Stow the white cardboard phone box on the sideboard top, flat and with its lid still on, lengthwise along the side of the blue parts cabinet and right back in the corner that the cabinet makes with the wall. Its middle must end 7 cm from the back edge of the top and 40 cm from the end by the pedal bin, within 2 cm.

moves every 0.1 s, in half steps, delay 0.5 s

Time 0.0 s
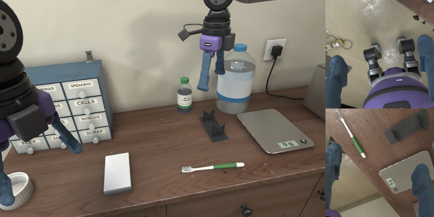C533 R532570387500600500556500583100e608510362 L451567309500600500557500582100e441522230

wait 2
R504500502500502500500
R510502504500506502500
R514504506500510502500
R520504508500514502500e520510496
R524506510500516504500e526512495
R526510511498520504500e530520497
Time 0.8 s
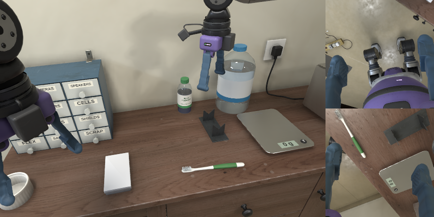C533 R532570387500600500557500582100e608510362 L451567309500600500556500583100e441522230

R528516511498522504500e530526497
R528520509496524506500e534532497
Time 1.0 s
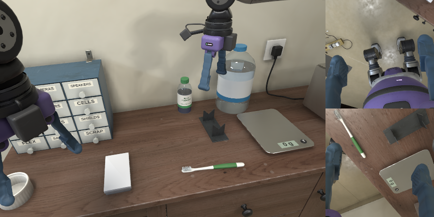C533 R533570387499600500559501581100e609510362 L451567308500600500556500583100e441522230

R526522505496526506500e534538497
R522526500494526506500e530542499
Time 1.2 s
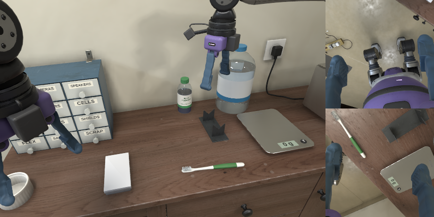C533 R536570388498600500564501577100e611512361 L451567308500600500556500583100e441522230

R516532496494524506500e526548501
R506534492492524508500e522552502
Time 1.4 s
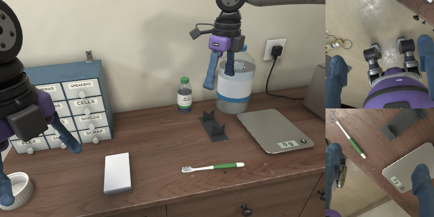C533 R539572389496600499570503572100e615514361 L451567308500600500556500583100e441522230

R496538486492524508500e516558504
R486538480490522506500e506560508
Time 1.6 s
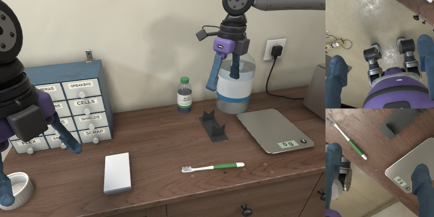C533 R542574390493600498576506565100e618518360 L451567309500600500556500583100e441522230

R476538476490520506500e496560512
R465534471490516508500e490560516
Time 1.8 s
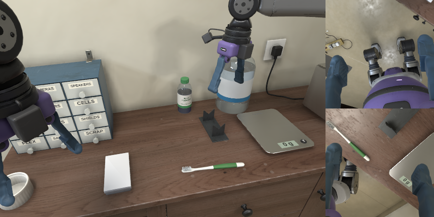C533 R544577390490599497582510557100e622523360 L451567308500600500556500583100e441523230

R453530465492514508500
R445526461492512506500e472558519
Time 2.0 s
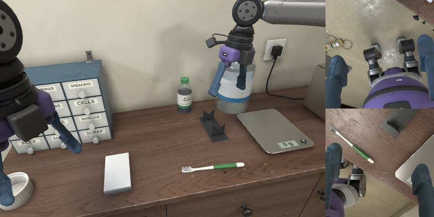C533 R544581389487599495586514549100e625528360 L451567308500600500556500583100e441522230

R439520457494508504500e464550521
R435512457496506504500e456538521
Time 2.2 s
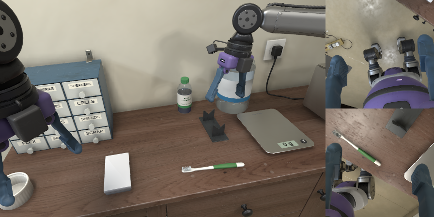C533 R542585387484598492589518541100e625535361 L451567308500600500556500583100e441523230

R433504455498504504500e450530521
R435498451500502504500e450522519
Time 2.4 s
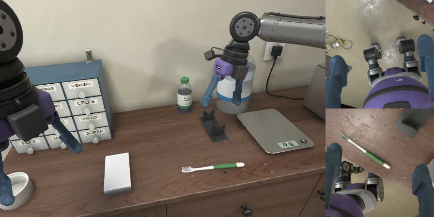C533 R538589383480598490591522535100e624541362 L451567309500600500556500583100e441522230

R437494453502502504500e444510519
R441490455504500504500e444502517
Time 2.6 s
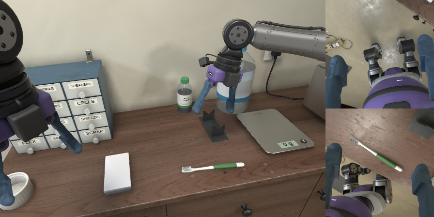C533 R533591380479597488592524531100e621548364 L451567308500600500556500583100e441522230

R445486457506500502500e446500515
R451486457508500502500e448494513
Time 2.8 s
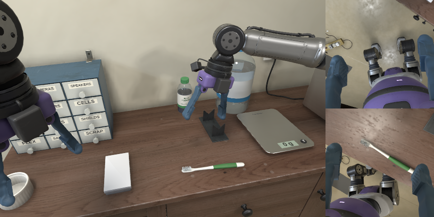C533 R524593374477596487592526528100e616553367 L451567308500600500556500583100e441522230

R457486461508500502500e452488511
R463484467508500502500e458482509
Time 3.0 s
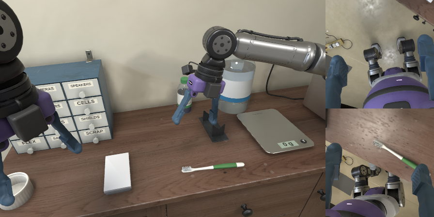C533 R517592369475596488592527528100e610555369 L451567309500600500556500583100e441522230

R469484471508498502500e464482507
R474486475508498502500e468484505
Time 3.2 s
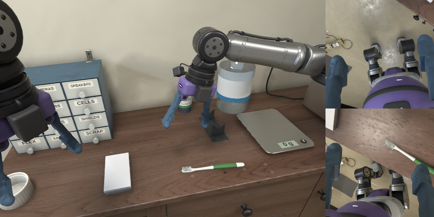C533 R510591364475596490592527528100e604556371 L451567309500600500556500583100e441523230

R478488480508500500500e468488503
R482490486506500500500e474486501
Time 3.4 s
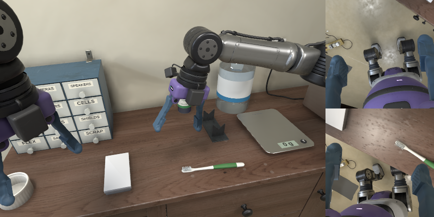C533 R505590359474596493592527529100e598555373 L451567308500600500556500583100e441522230

R488494490504500502500e488488502
R494498494
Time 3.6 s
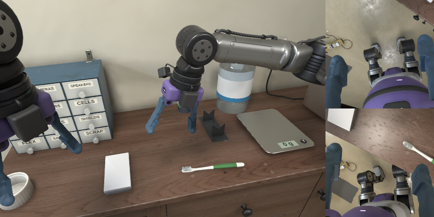C533 R501588356474596496592526530100e593553374 L451567309500600500556500583100e441522230

R498498498
hold
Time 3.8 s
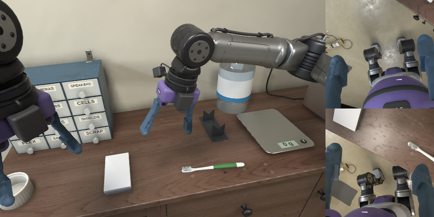C533 R498586354473596499592526531100e589551375 L451567308500600500556500583100e441523230

hold
hold
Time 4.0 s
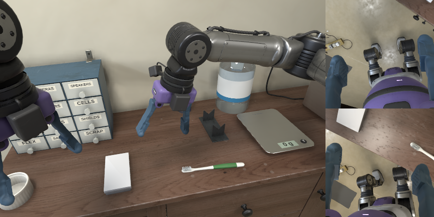C533 R496585352473596501592525532100e586550375 L451567308500600500556500583100e441522230

R484510500506504498500 L494496488
R464522497514506494500 L491492474
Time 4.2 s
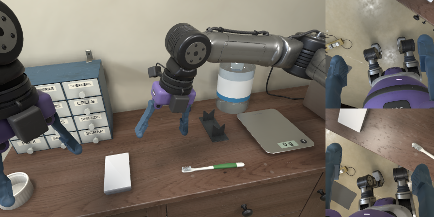C533 R496585352473596501591525532100e585549375 L451567309500600500556500583100e441523230

R442534495520508492500 L483488462
R428542495524512490500 L481486456
R420548494528514491500 L481486456
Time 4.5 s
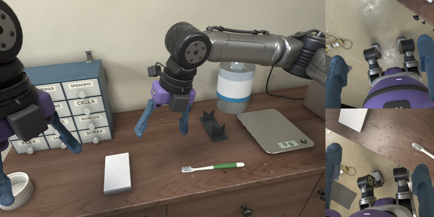C533 R496585351473596501591525532100e585549375 L451567308500600500556500583100e441523230

R416550494530514491500 L483486458
R422546496530512491500 L487488466
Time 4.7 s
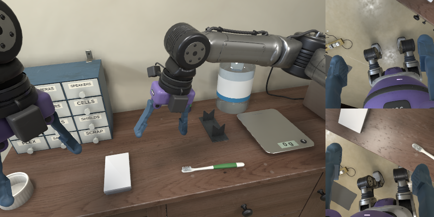C533 R495585352473596502592525531100e583549375 L451567308500600500556500583100e441523229

R432540497526512491500e403504458 L490492476
R448530497520510494500e429500465 L496496488
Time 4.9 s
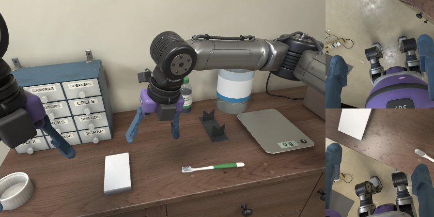C533 R488590351477597511593519530100e574550375 L449566303500600500556500583100e438522225

R466518497514506498500
R484508500 L500500500
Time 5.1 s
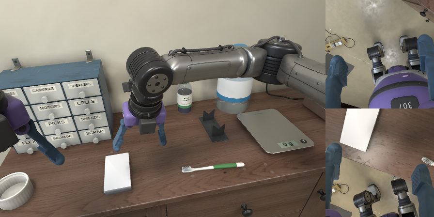C533 R480595351482596522596512526100e562552373 L447564299500600500556500583100e436522220

hold
R500502500
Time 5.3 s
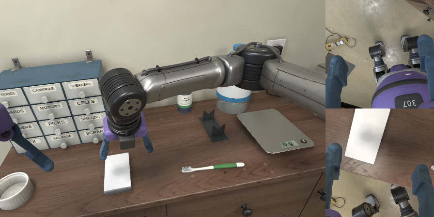C533 R471600351487594533597505523100e549553369 L445563295500600500556500583100e434522216

hold
R500500500
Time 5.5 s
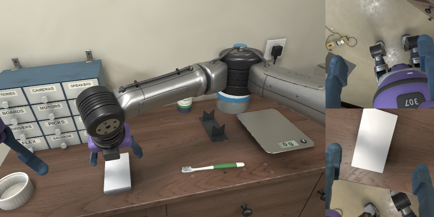C533 R466603350491592539598501520100e541553365 L444562293500600500556500583100e434522215

hold
R498510504
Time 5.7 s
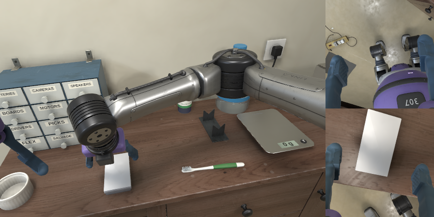C533 R463605350492590543598500518100e538553364 L444562293500600500556500583100e434521215

R498528512
R496550522
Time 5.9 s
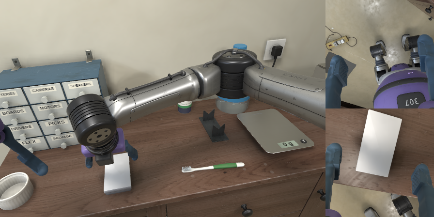C533 R463605350492590543598500518100e538553364 L444562293500600500556500583100e434522215

R493564530
R496570524500498500491
R498562512
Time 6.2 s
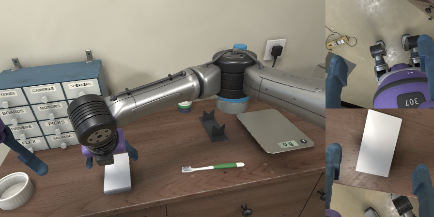C533 R463605350492590543598500518100e538553364 L444562293500600500556500583100e434522215

R498546504500500500490e498516496
R500530500
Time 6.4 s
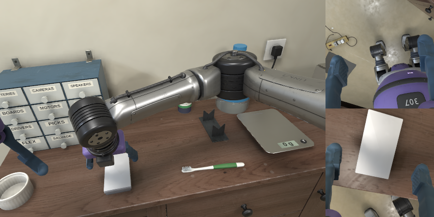C533 R463608351492590543598500518100e539555364 L444562293500600500556500583100e434522215

R500514500
R500506500
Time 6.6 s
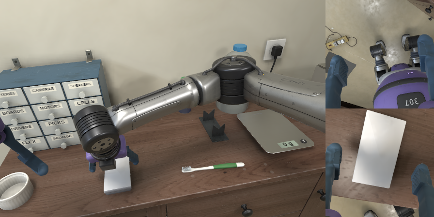C533 R462615354492590543598500518100e539558363 L444562293500600500556500583100e434522215

hold
hold
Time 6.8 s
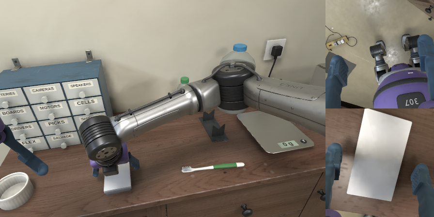C533 R462620356492590543598500519099e540562363 L444562293500600500556500583100e434522215

R500500500500500500478
hold
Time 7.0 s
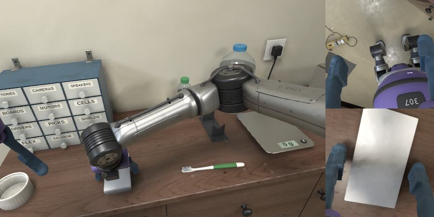C533 R462625356492590543598500518090e539563363 L444562293500600500556500583100e434522215

hold
hold
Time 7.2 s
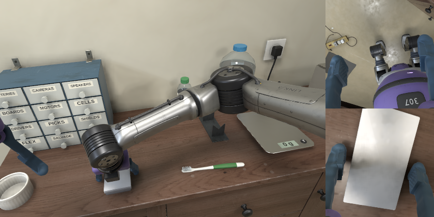C533 R462626356492590543598500518090e539563363 L444562293500600500556500583100e434522215

hold
hold
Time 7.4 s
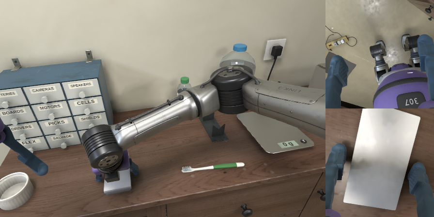C533 R462626356492590543598500518090e539563363 L444562293500600500556500583100e434522215

R500492500500500500495
R500478500
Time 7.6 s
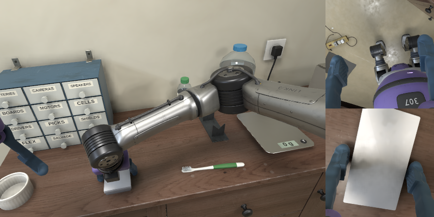C533 R462626356492590543598500518073e539563363 L444562293500600500556500583100e434522215

R500470502
R500472502
R500480500
hold
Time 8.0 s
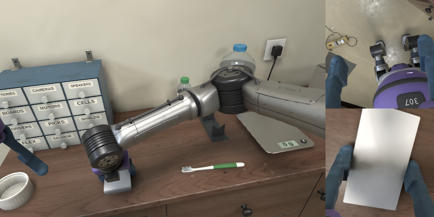C533 R462626356492590543598500518073e539563363 L444562293500600500556500583100e434522215

hold
hold
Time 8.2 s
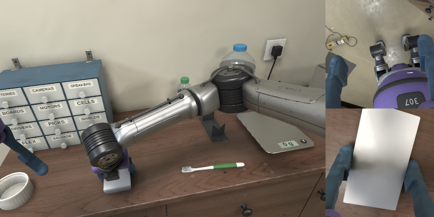C533 R462624356492590543598500519072e539562363 L444562293500600500556500583100e434522215

R504500520
R509500544
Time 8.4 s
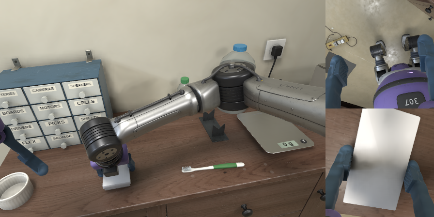C533 R462621356492590543598500518072e540561363 L444562293500600500556500583100e434522215

R515500570e532492519
R516500588e538488521
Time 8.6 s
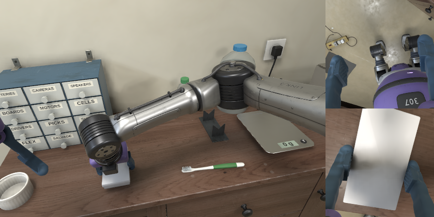C533 R462620356492590543598500518072e540560363 L444562293500600500556500583100e434522215

R518500600e542490521
R518500604e534494517
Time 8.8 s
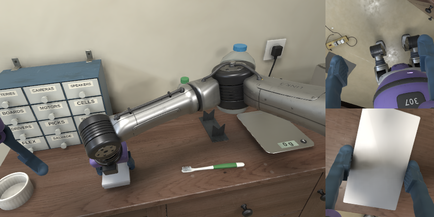C533 R462620356492590543598500518072e539560363 L444562293500600500556500583100e434522215

R512500606e526498511
R504500608e510500504
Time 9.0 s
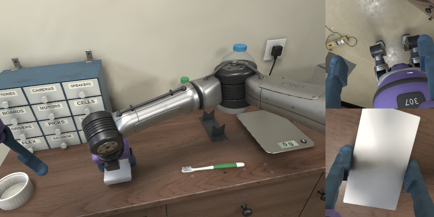C533 R463620361492590543598500518072e542560365 L444562293500600500556500583100e434522215

R496502606e494500498
R486504606e476498492
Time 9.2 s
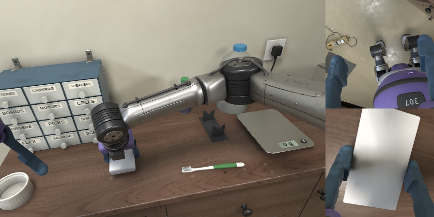C533 R465620370492590543598500518072e546559367 L444562293500600500556500583100e434521215

R480504604 Le502496498
R480506600
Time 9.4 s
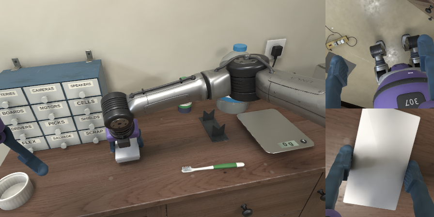C533 R467620382492590543598500518072e550558369 L444562293500600500556500583100e434522215

R482514582
R485524558
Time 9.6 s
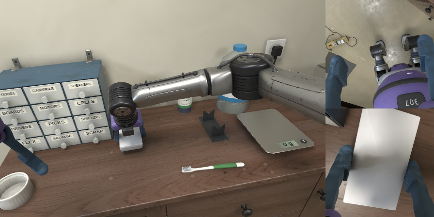C533 R468620394492590542598500518072e551558369 L444562293500600500556500583100e434521215

R489522534
R496518516502500500512
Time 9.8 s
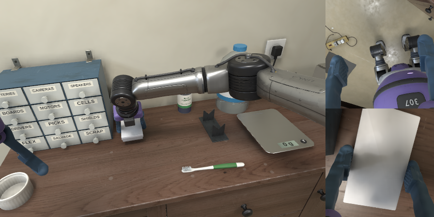C533 R466621406493590542598500518072e548558368 L444562293500600500556500583100e434522215

R498510504
hold
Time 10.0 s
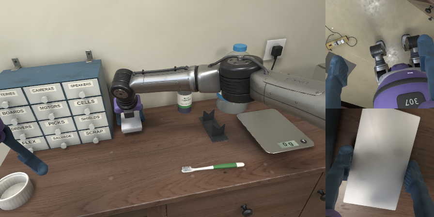C533 R465621417492590542598500518072e543558365 L444562293500600500556500583100e434521215

hold
hold
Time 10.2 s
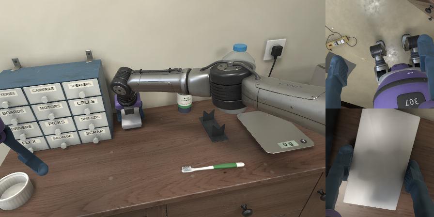C533 R463624424492590542598500518072e536560361 L444562293500600500556500583100e434521215

hold
R500482500
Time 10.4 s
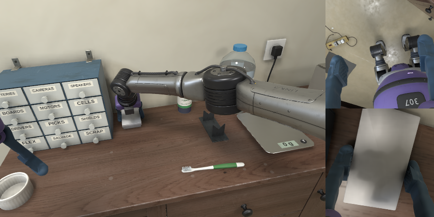C533 R463626426492590543598500518072e533562359 L444562293500600500556500583100e434521215

R502464502500500500479
R518456506
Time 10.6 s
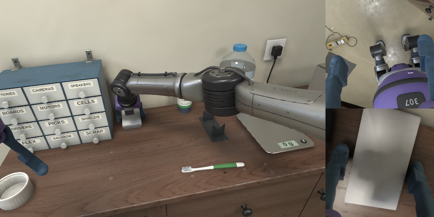C533 R463626426492590543598500518084e533562359 L444562293500600500556500583100e434521215

R536464511500500500460
R556478517500500502462
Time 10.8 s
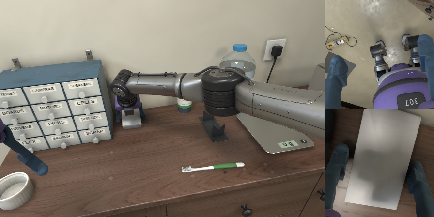C533 R463626426492590543598500518084e533562359 L444562293500600500556500583100e434521215

R566496519500500500460
R564514519498500500474
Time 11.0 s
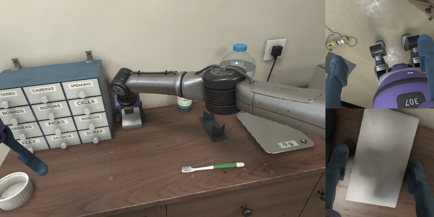C533 R463625426492590543598499518084e533561359 L444562293500600500556500583100e434521215

R550530515
R522538508
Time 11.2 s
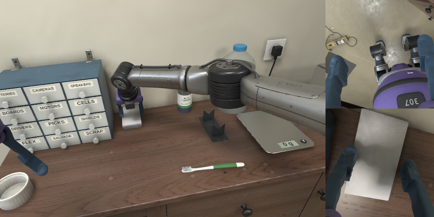C533 R465619427492590543598500518056e537559362 L444562293500600500556500583100e434521215

R492540500
R472526493
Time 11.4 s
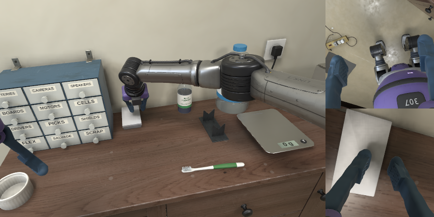C533 R472617429492590544598500518021e545557366 L444562293500600500556500583100e434521215

R464510493
R464500493
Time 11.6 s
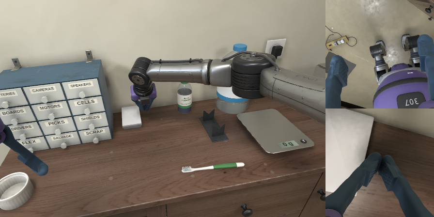C533 R479619430492590543598500518000e552558370 L444562293500600500556500583100e434521215

R466498493
R468498495
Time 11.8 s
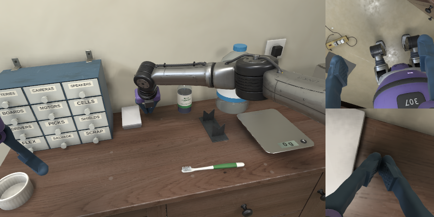C533 R480623431492590543598500518000e554560370 L444562293500600500556500583100e434521215

R472500495
R478500496
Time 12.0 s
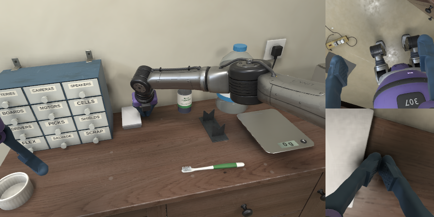C533 R477626431492590543598500518000e551562368 L444562293500600500556500583100e434521215

R486500498
R494500500
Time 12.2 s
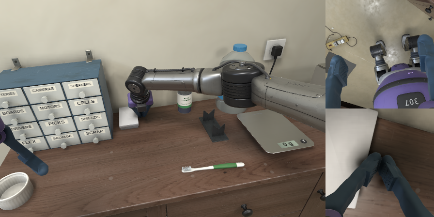C533 R473626430492590542598500518000e546562366 L444562293500600500556500583100e434521215

hold
hold
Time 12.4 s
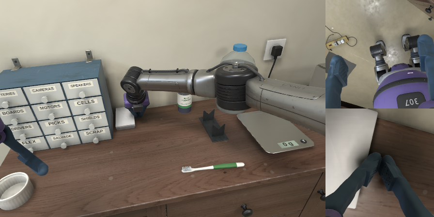C533 R469625429492590542598500518000e541562364 L444562293500600500556500583100e434521215

R516494500
R532484499e555484535
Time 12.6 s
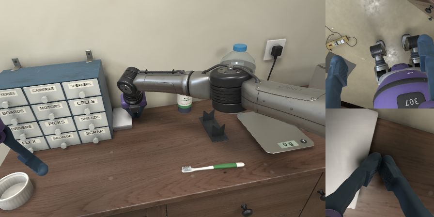C533 R467626429492590542598500518000e538562362 L444562293500600500556500583100e434521215

R536460487
R529434471500502500523
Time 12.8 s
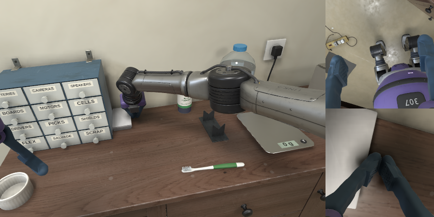C533 R467625429492590543598500518000e537562361 L444562293500600500556500583100e434521215

R525420457
R527418451500500500540
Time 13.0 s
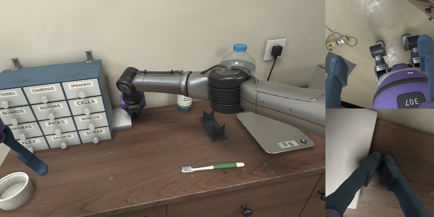C533 R467625429492590543598500518000e537562361 L444562293500600500556500583100e434521215

R525422447498500500540
R521428444498500498540e534462513
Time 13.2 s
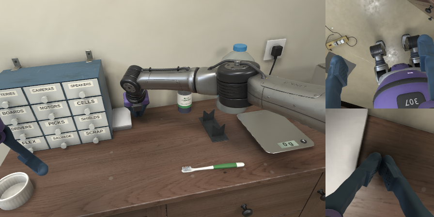C533 R471623428492590543598500518000e543561365 L444562293500600500556500583100e434521215

R517434448500500498540e528466509
R517444456498500498540
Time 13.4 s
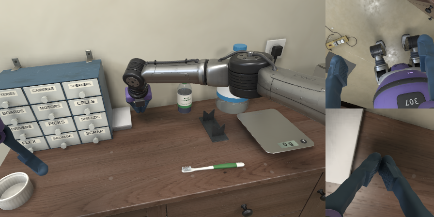C533 R473617426492590543598500518000e550557369 L444562293500600500556500583100e434521215

R513458468498500500517
R506474478
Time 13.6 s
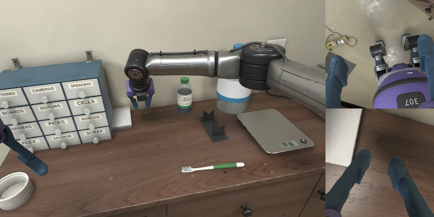C533 R477606419491590544598501518040e557553372 L444562293500600500556500583100e434521215

R502488488
hold
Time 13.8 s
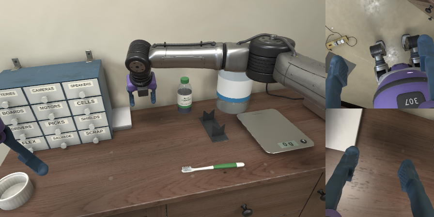C533 R478600414491590544598501518059e561549373 L444562293500600500556500583100e434521215

hold
hold
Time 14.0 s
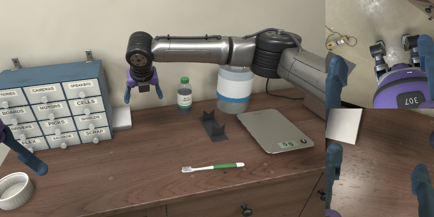C533 R480593408492590543598500518100e564547374 L444562293500600500556500583100e434521215

hold
hold
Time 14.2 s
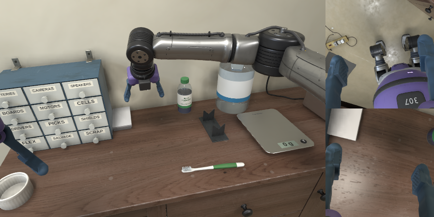C533 R481591406491590543598500518100e565546374 L444562293500600500556500583100e434521215

hold
hold
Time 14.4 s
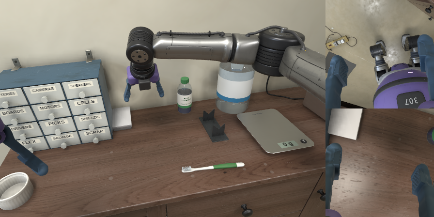C533 R481591406492590543598500518100e565546374 L444562293500600500556500583100e434521215

hold
hold
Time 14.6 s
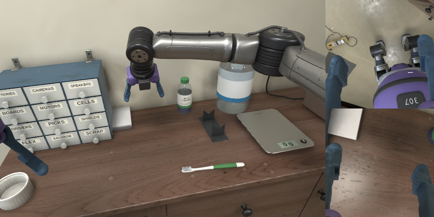C533 R481591406492590543598500518100e565546374 L444562293500600500556500583100e434521215

hold
hold
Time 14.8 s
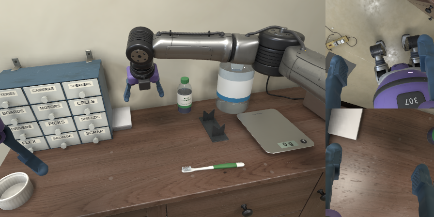C533 R481591406492590543598500518100e565546374 L444562293500600500556500583100e434521215

hold
hold
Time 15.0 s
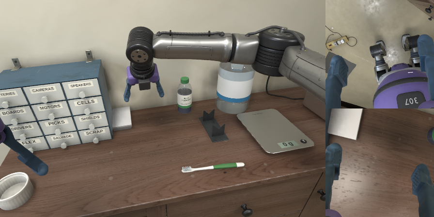C533 R481591406492590543598500518100e565546374 L444562293500600500556500583100e434521215

done
